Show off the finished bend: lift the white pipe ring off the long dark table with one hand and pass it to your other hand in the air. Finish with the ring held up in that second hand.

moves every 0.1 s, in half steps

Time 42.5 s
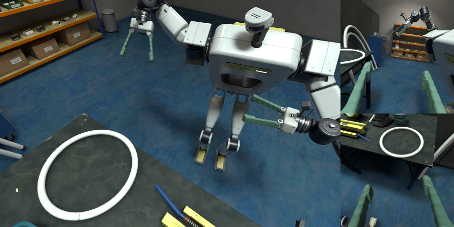C547 R460612437483573434402491515124e475588555 L579627378414507551551504586124e700669361

R500500500500500500460
R498506490500500500460
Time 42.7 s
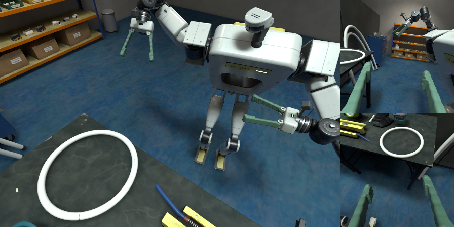C547 R460612437483573434402490515124e475588555 L579627378414507551551504586124e700669361

R493516473500500500460
R490526451498500497500
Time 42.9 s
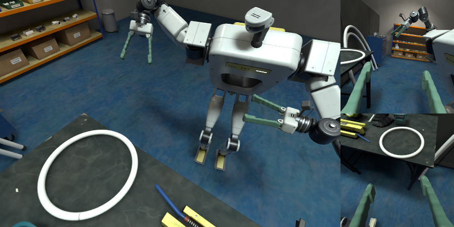C547 R459614434483573434402491515108e473588553 L579627378414507551551504586124e700669361

R490532431495500496460
R493534414491500494460
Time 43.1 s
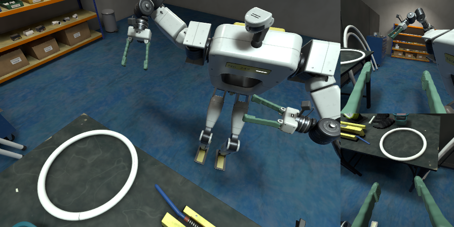C547 R458618425485572432401493515084e468588548 L579627378414507551551504586124e700669361

R498534403486498490469
R502532398484498487500
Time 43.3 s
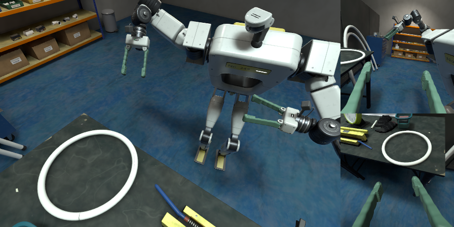C547 R458620417488570430401497514074e461590542 L579627378414507551551504586124e700669361

R503530397482500485500
R505528396481500487500
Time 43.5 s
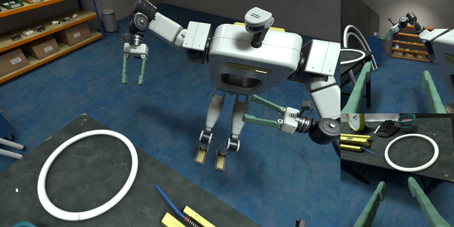C547 R459625404492565425401505514056e454594534 L579627378414507551551504586124e700669361

R505528396482498488500
R504522419487500492500
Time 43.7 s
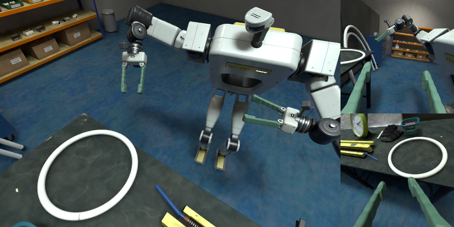C547 R459627395495562422401509513056e448599525 L579627378414507551551504586124e700669361

R503512452492500496500
R503502476
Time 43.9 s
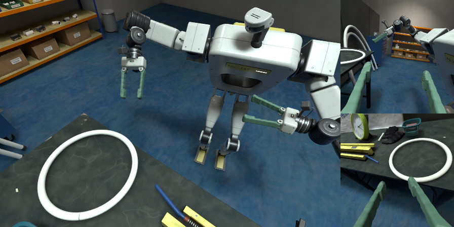C547 R459629389497560420401511513056e445603520 L579628378414507551552503586124e700669361

R503500483497500500500
R502504482
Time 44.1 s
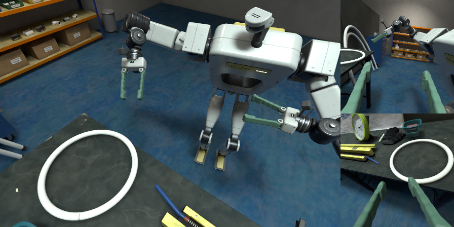C547 R460629388497559420401511512056e444605518 L579627378414507551551504586124e700669361

R501506480499500498500
R497506485498502497500e486538470
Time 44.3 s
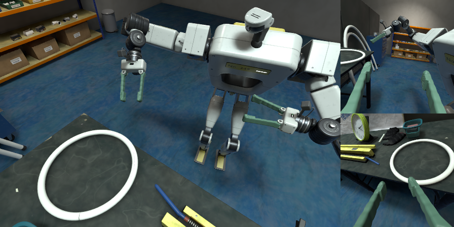C547 R460630385497559419402512513056e442608514 L579628378414507551551503586124e700669361

R496504488e484554463
R503502483497500500500e484554453
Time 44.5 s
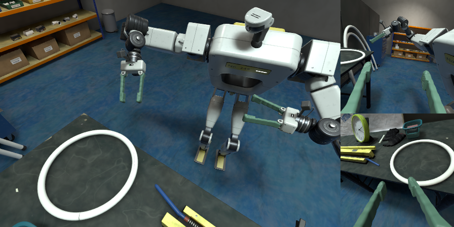C547 R460630384497558419402513513056e440613510 L579627378414507551552504586124e700669361

R505506479e488540455 Le504496502
R503506480e490526465
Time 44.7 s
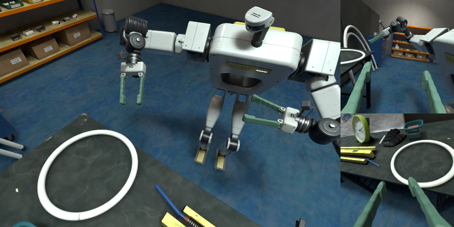C547 R460630382497558418402513513056e439618506 L579627378414507551552504586124e700668361

R502506479500500500500e491522467
R503512456e489534436
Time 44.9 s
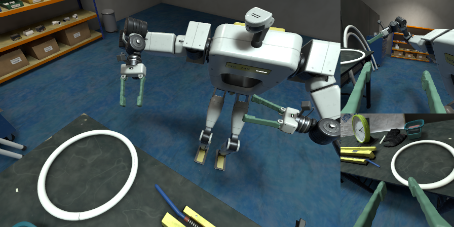C547 R460631379497557418402513512056e438620502 L579628378414507551551504586124e700668361

R504520429e489540405
R505526411504502502500e495534379
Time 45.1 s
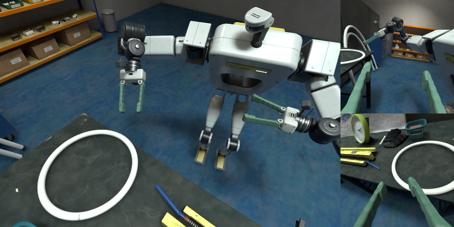C547 R461634370498558419402514512056e437624492 L579628379414507551552504586124e700668361

R506528405510504503500e501518372
R508526411514504502500e508492379
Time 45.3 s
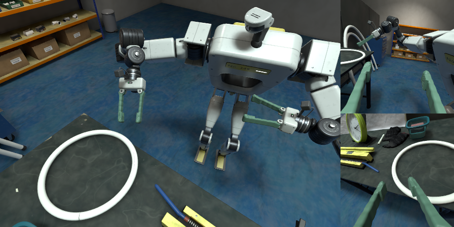C547 R461637360496561421402512514056e437626478 L579628378414507551552503586124e700668361

R507524427515506504500e513468398
R504520433516508506500e515452416
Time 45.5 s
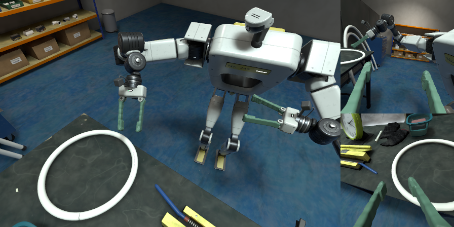C547 R462639352494566425402510516056e439624467 L579627378414507551552504586124e700668361

R504524433518510505500e520442417
R504528426521510502500e529438409
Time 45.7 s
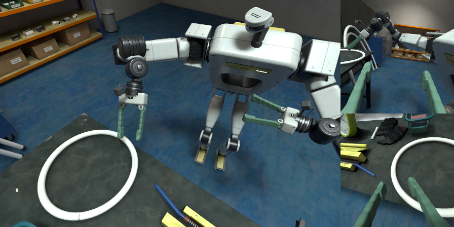C547 R463642345491571430402507520056e441618458 L579627378414507551551504586124e700668361

R504530419522512504500e539434402
R505536413523512506500e554432396 Le501500502
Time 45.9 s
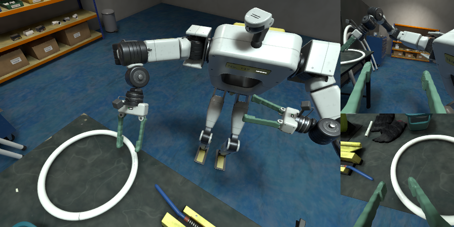C547 R463645335487577437403504525056e445611447 L579627378414507551552504586124e700669361

R508538411522514504500e566430395
R507542419520514501500e568446406
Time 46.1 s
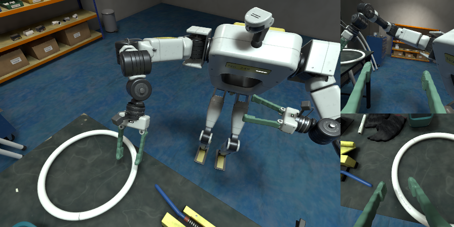C547 R464649328484581443404501528056e452603436 L579628378414507551552504586124e700669361

R502538430513512498500e560462426
R500536451508508497500e545474449
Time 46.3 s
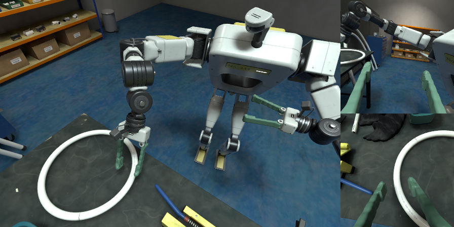C547 R464654319482585450406500533056e459598427 L579628378414507551552504586124e700668361

R499530471503506498500e526486472
R501520487e511496488
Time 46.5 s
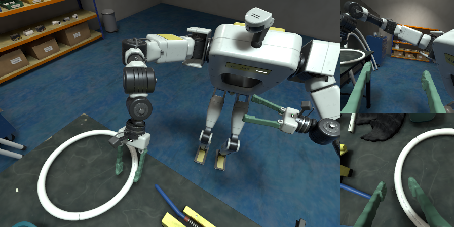C547 R464657317482586452406500535056e462596424 L579627378414507551552504586124e700668361

Re500500500
hold
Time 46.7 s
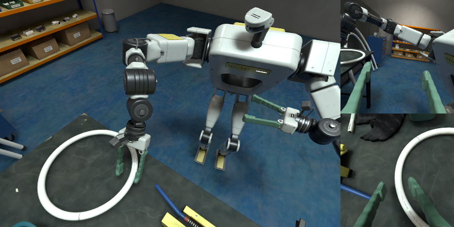C547 R464657316482585451406500535056e463596424 L579628378414507551551504586124e700669361

hold
R498520494
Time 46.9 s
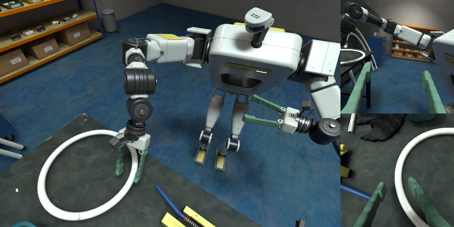C547 R464657316482585451406500535056e462596424 L579627378414507551552504586124e700669361

R496540491500500500480
R494556487
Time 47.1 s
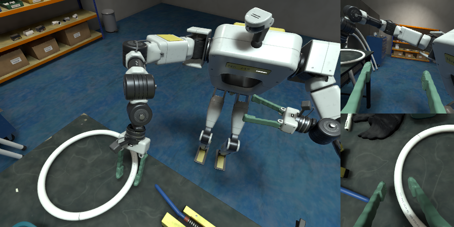C547 R464661316482585451406500535056e462599423 L579627378414507551552504586124e700669361

R495558486
R498544490
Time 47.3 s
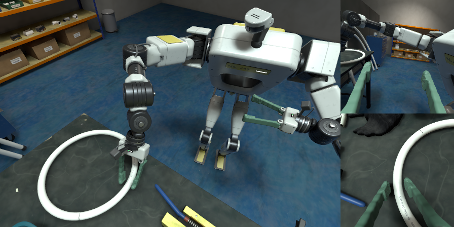C547 R463667314482585451406500535035e462602422 L579628378414507551552504586124e700669361

R498526494
R499510496
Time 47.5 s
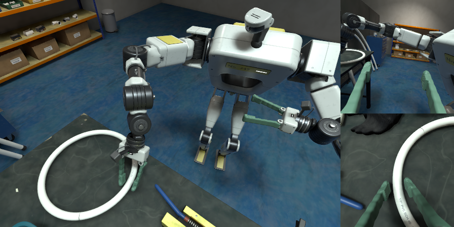C547 R463670313482585451406500535036e462604422 L579627378414507551552504586124e700669361

hold
hold
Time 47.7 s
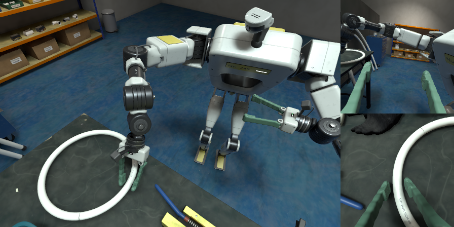C547 R463670313482585451406500535036e462604422 L579627379414507551552504586124e700669361

R500506497500500500490
R500506497500500500490
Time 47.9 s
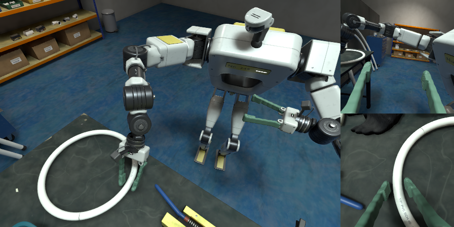C547 R463670313482585451406500535036e462604422 L579627379414507551552504586124e700669361

R500506497500500500490
hold
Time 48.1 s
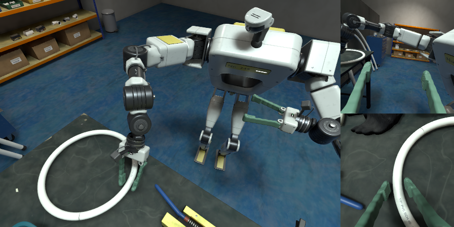C547 R463670313482585451406500535036e462604422 L579627379414507551552504586124e700669361

hold
hold
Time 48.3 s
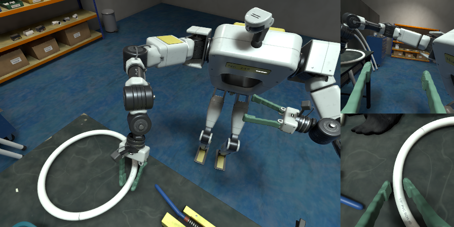C547 R463670313482585451406500535031e462604422 L579627379414507551552504586124e700669361

R499506498500500500469
hold
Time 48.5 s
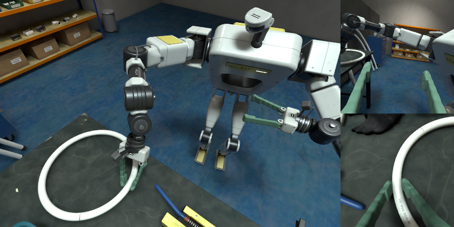C547 R463670313482585451406500535023e462604422 L579627378414507551552504586124e700669361

hold
hold
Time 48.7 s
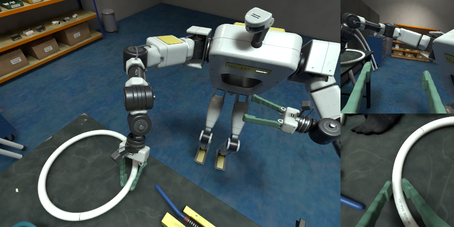C547 R463670313482585451406500535022e462604422 L579627378414507551552504586124e700669361

hold
hold
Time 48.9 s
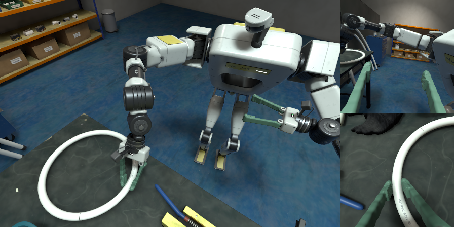C547 R463670313482585451406500535021e462604422 L579627378414507551552504586124e700669361

hold
hold
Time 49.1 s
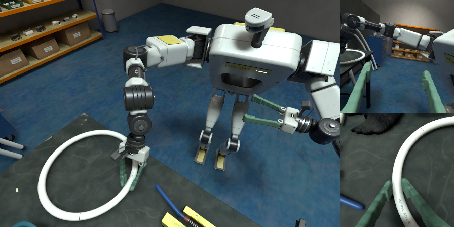C547 R463670313482585451406500535021e462604422 L579627378414507551552504586124e700669361

R498484501498500494500 L498490494505496497460
R500460500495500486500 L496478488510492493460
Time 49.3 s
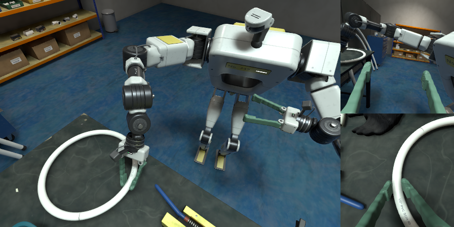C547 R463670313483585451406501535021e462604422 L579627378414507550551502586124e700668360

R500430500492500479500 L493466483512490489460
R501414502490500473500 L492456481515486487460
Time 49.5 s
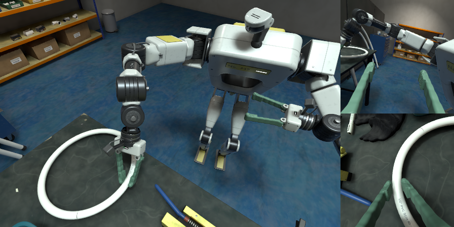C547 R463660313492585447407512535021e461602424 L578622375412509547546494588104e699666359

R500400500488500469500 L493450476518484485460
R502394499487500468500 L493446473519482482460
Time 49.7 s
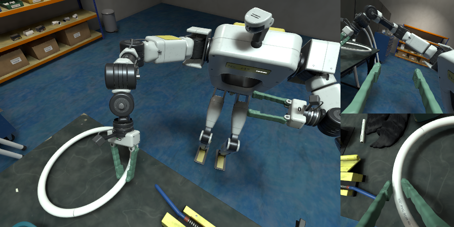C547 R463649313502583444409525534021e459599427 L577616373410511542540485590075e698662356

R502390499487500468500 L493446473521480481468
R504392499487500468500e500464514 L494444475522482482500
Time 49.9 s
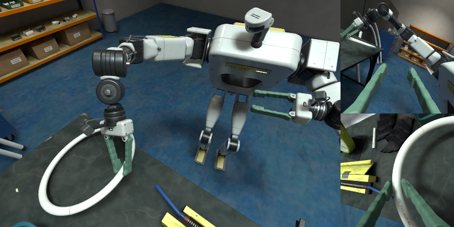C547 R464638313513579440414539532021e458596429 L576611370408515536532475591050e697656353

R514394502487500468500 L496446473522482482500
R529400506487500468500 L495446472522482482500
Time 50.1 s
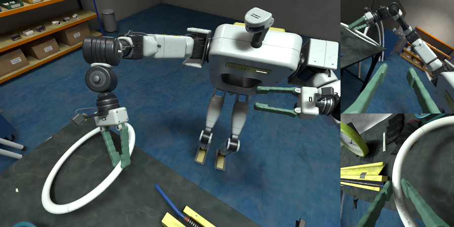C547 R466626313523573436420551530021e458593431 L576604367407518531524466591050e695649350

R549408510488498469500 L494446475520482483500
R565416513489498471500 L494444475519480482500
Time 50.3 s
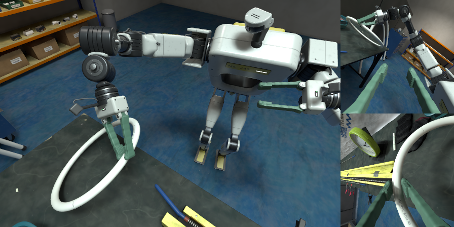C547 R470619314530568433425560528021e457592433 L575600365406521528518459590050e693642348

R581426514490496473500 L496444473521480481500e498408484
R589434515490496475500 L496444473521482481500e505402489
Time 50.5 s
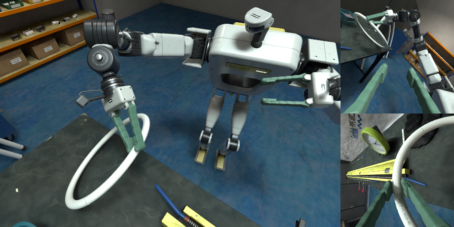C547 R480609316539561431433570524021e456593435 L575593361406527522506450586050e693632346

R596444515491496477500 L497446475520482483500e509398496
R598448514491496477500 L497446475520480483500e514394502
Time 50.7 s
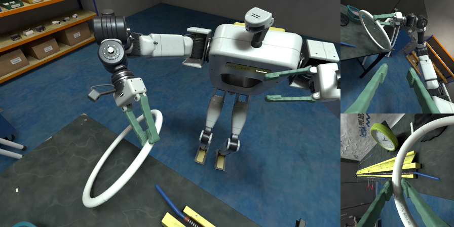C547 R491603318544555429440577522021e454595436 L574587359407531518497443582050e693621345

R599450511491496477500e494516502 L496444473522480482500e514390510
R596448511494496477500e498518494 L496446473521482481500e508390514
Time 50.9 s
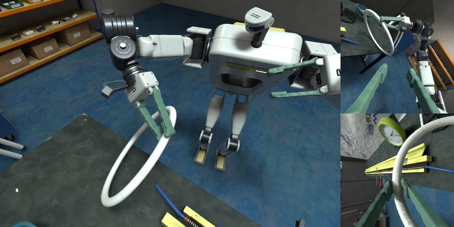C547 R501597319550549428447582519021e453597437 L574581356408536514487437577050e695609346

R592440509496498476500e507508485 L496446473519482482500e495396518
R585432506497498478500 L496446473520480483500e493398525
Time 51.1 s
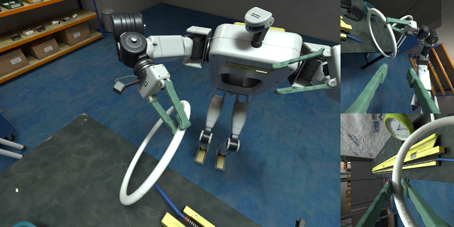C547 R509592320553544428453586518021e453599435 L573576354409541512480434572050e694598348

R581426504501500480500 L494446475520480483500e490396531
R578420504502502479500 L494446475519482482500e486392539
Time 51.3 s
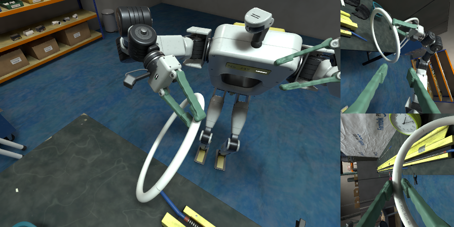C547 R517585320556540428460590518021e455597433 L573571351411546509471430565050e694587351

R578418504502502479500 L492446474521482481500e474396543
R577422502502500479500 L490446473522480482500e465400547
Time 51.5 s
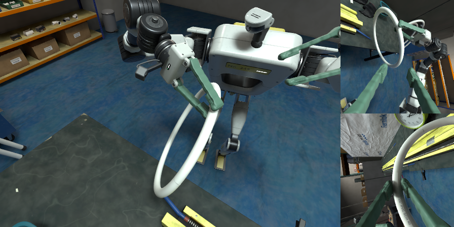C547 R526576320559536428468593520021e459594429 L572565348414551508462427557050e691575356

R579428498504500478500 L487450475519480482500e456400556
R581434497506502477500 L486452473519480482500e447400564
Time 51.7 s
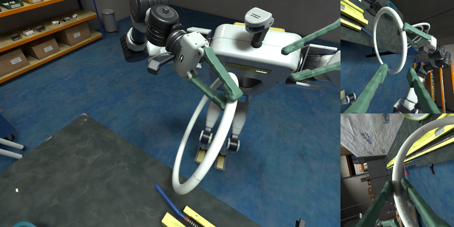C547 R534568320562532428476595521021e463591426 L571559345418556506453426548050e686564362

R578452499504502478500 L481460477516484484500e430420557
R570470499502500479500 L479470481514486488500e419442545
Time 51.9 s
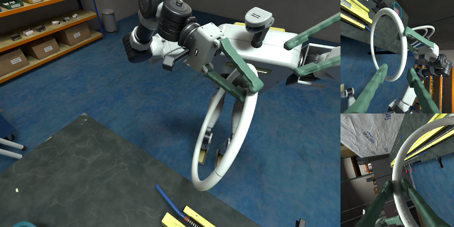C547 R545561320564527428486596524021e466590422 L569554342421562505445426539050e679555368

R558486496505498482500 L475488486510488490500e429466531
R545492495505498487500 L477504492507490493500
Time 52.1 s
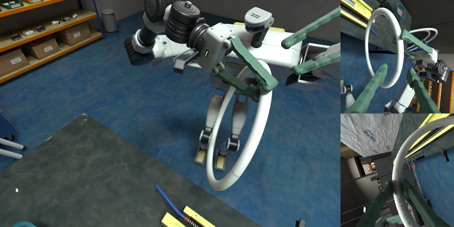C547 R551560320566524429492596526021e468591420 L566553341423564504441427534050e670550372

R528496498501500492500 L486508498505494497500
hold
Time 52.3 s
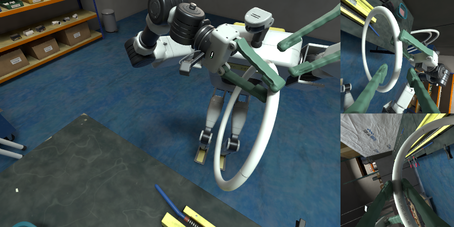C547 R553560319567523429495596526021e469592418 L565554341424565504439427531050e668550372

R501498502
hold
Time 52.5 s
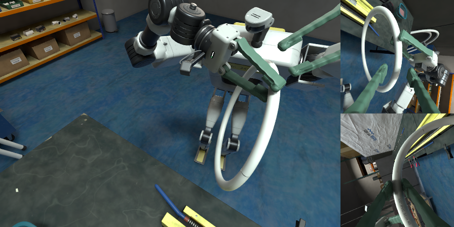C547 R553560320567522429495597526021e469592418 L565553341424565504440427531050e668550372

hold
hold
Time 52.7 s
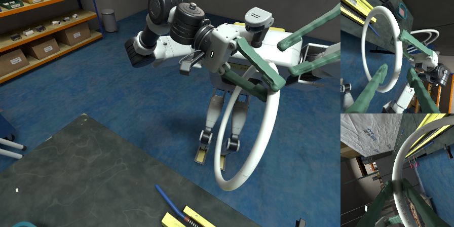C547 R553560320567522429495597526021e469592418 L565553341424565504440427531050e668550372

L486512498502500499500
R500500500 L470524496503500498489e487506495
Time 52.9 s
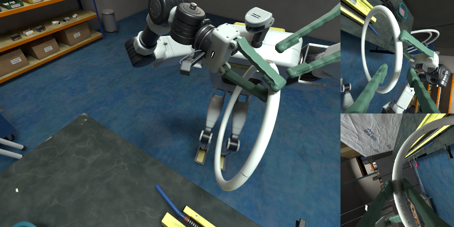C547 R554560320567522429495597526021e469592418 L563555340424565504439427531050e667550372

L456536497503498498500e493510490
L456538499e497516485
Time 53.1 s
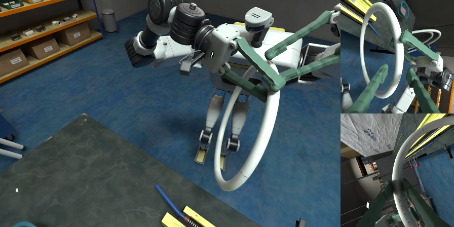C547 R553560319567522429495597526021e469592418 L559558340425566505438427530047e666551371

L467530501
L481518501
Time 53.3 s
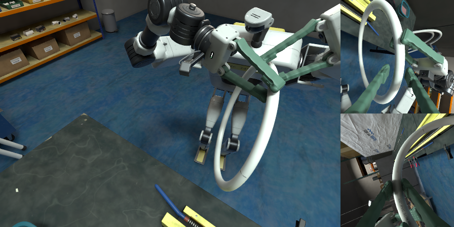C547 R553560319567522429495597526021e469592418 L555562340425566504438427529039e665553370

hold
hold
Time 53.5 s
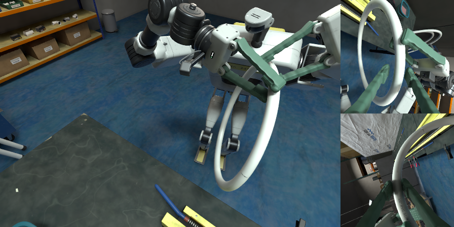C547 R553560319567522429495597526021e469592418 L554563340425566504438427529039e665554369

hold
L500500500500500500461
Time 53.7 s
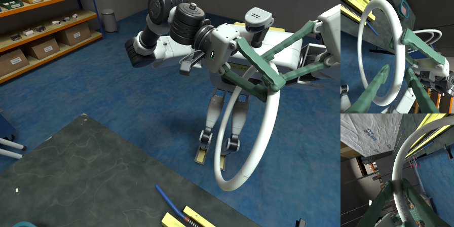C547 R553560320567522429495597526021e469592418 L554562340425565504438427529039e665554369

hold
hold
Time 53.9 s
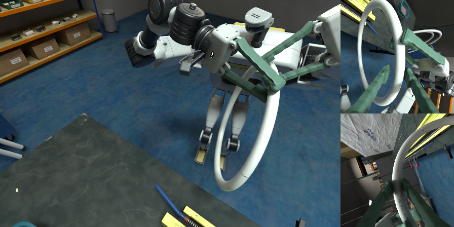C547 R553560319567522429495597526021e469592418 L554563340425565504438427529034e665554369

hold
hold
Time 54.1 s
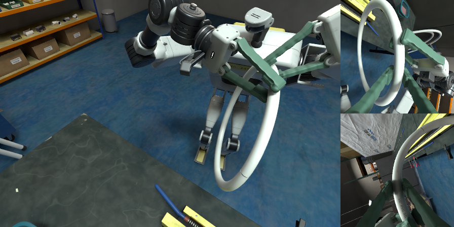C547 R553560319567522429495597525021e469592418 L554563340425565504438427529014e665554369

hold
hold
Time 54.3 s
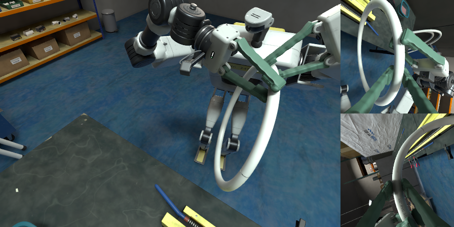C547 R553560319567522429495597525021e469592418 L554563340425566504438427529013e665554369

hold
hold
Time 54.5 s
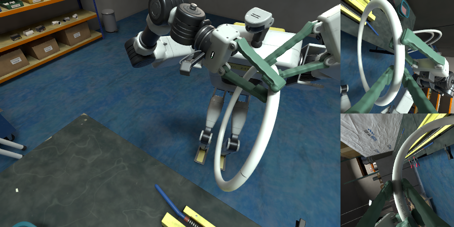C547 R553560319566522429495597525021e469592418 L554563340425566505438427529012e665554369

hold
R500500500502498499517
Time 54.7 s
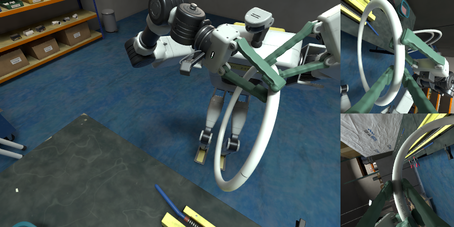C547 R553560319566522429495597525021e469592418 L554563340425566504438427529012e665554369

hold
hold
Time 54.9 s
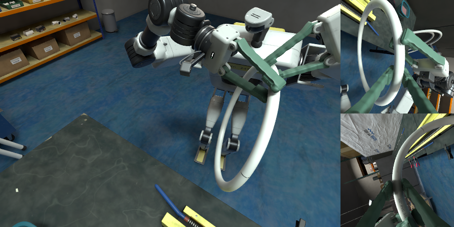C547 R553560319567522429495597525025e469593418 L554563340425566504438427529012e665554369

hold
R501500502
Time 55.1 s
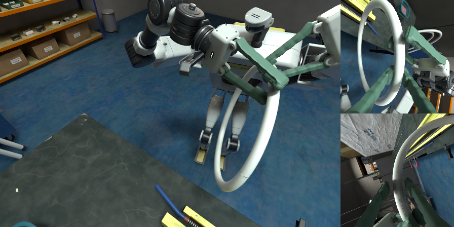C547 R553560319567522429495597526038e469592418 L554563340425566504438427529012e665554369

hold
R492498506500500500540
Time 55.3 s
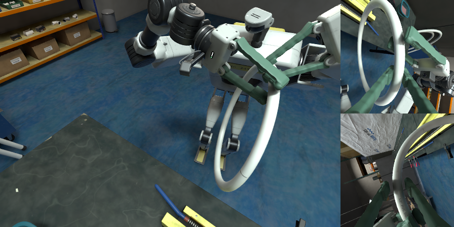C547 R553560320567522429495597526041e469592418 L554563340425566505438427529012e665554369

R476496514500500500540
R455490527500500500534 L502494503
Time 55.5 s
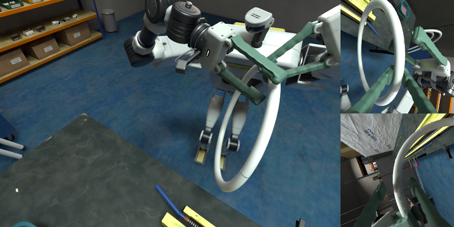C547 R550559321567522429495597526066e468592419 L554563340425566505438427529012e665554369

R439486538 L507486510
R426482545 L516474516498498501500
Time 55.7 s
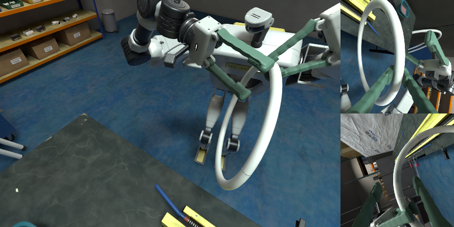C547 R543557326567522429495597526080e464593423 L555561341425566504438427529012e665553369

R420482549 L523464523497496502500
R421482548 L528458522
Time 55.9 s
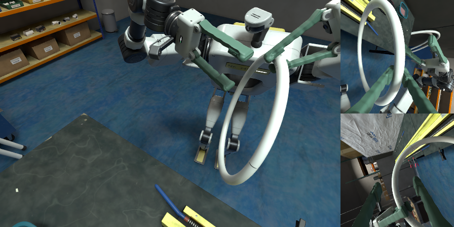C547 R536556330567522429495597525080e460593428 L557558343424565503438427529012e668552371

R428484543 L527460520497498502500e506486513
R441488534 L520466518497498502500e499494506
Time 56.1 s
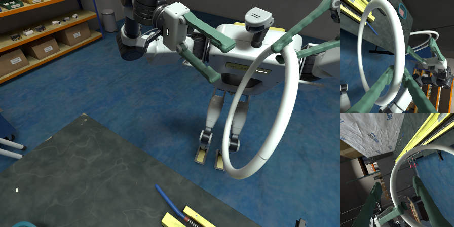C547 R526554336567522429495597525080e457593433 L561552346424564501439427530012e669550372

R458492524 L516478513498498501500e501498502
R476494514 L510488508e503500500
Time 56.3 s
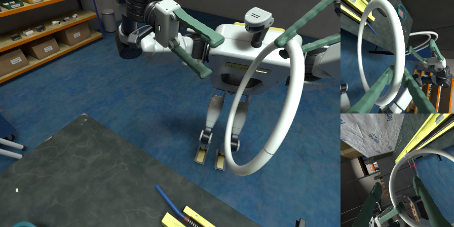C547 R522553338567522429495597525080e455593436 L562550347423564500439427529012e669550373

hold
hold
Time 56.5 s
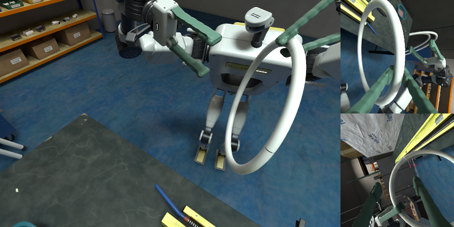C547 R522553338567522429495597525080e454592437 L563550348423564500439427529012e669550373

hold
L500498500
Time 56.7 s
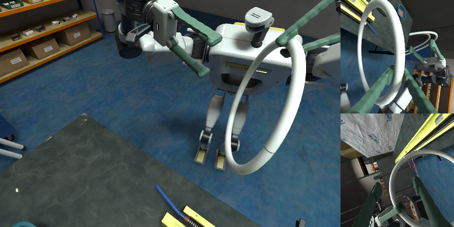C547 R522553338567522429495597526080e454592437 L563550347423564500439427529012e669550373

hold
R500500500
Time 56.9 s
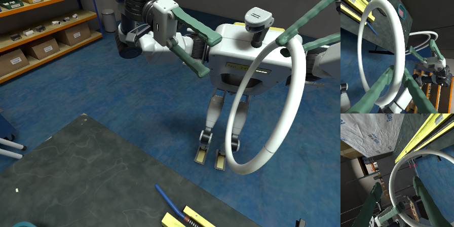C547 R522553338567522429495597526080e454592437 L563550347423564500439427529012e669549373

L500500500498498501500
hold
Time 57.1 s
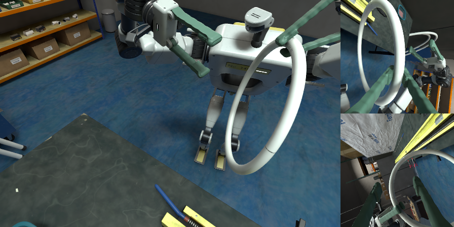C547 R522553338567522429495597526080e454592437 L563550347423564499438427529012e669550373

R500500500
hold
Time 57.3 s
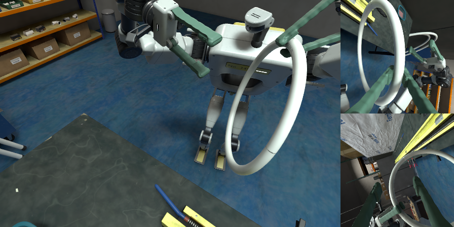C547 R522553338567522429495597526080e454592437 L563550347423564499439427529012e669550372

hold
hold
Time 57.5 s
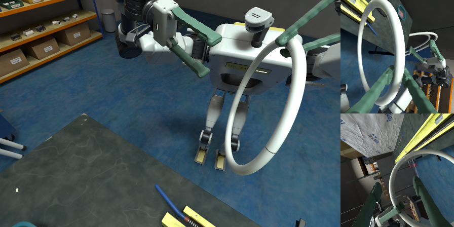C547 R522553338567522429495597526080e454592437 L563550347423564499439427529012e669550372

hold
hold
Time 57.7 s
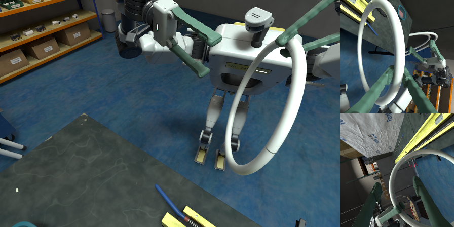C547 R522553338567522429495597526080e454592437 L563550347423564499439427529012e669550372

hold
hold
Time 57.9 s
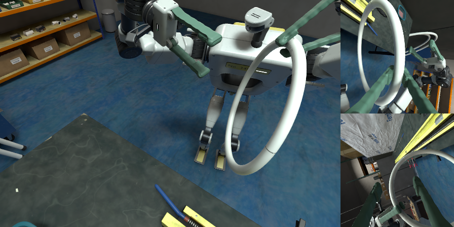C547 R522553338567522429495597526080e454592437 L563550347423564499439427529012e669550372

hold
hold
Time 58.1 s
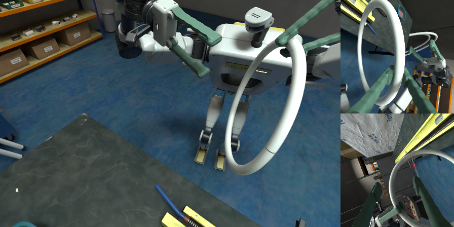C547 R522553338567522429495597526080e454592437 L563550347423564499439427529012e669550372

hold
hold
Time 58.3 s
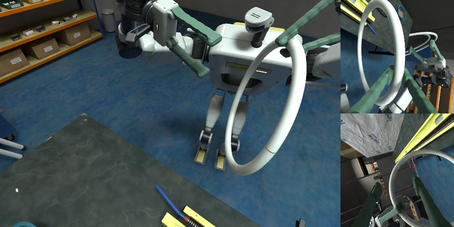C547 R522553338567522429495597526080e454592437 L563550347423564499439427529012e669550372

done
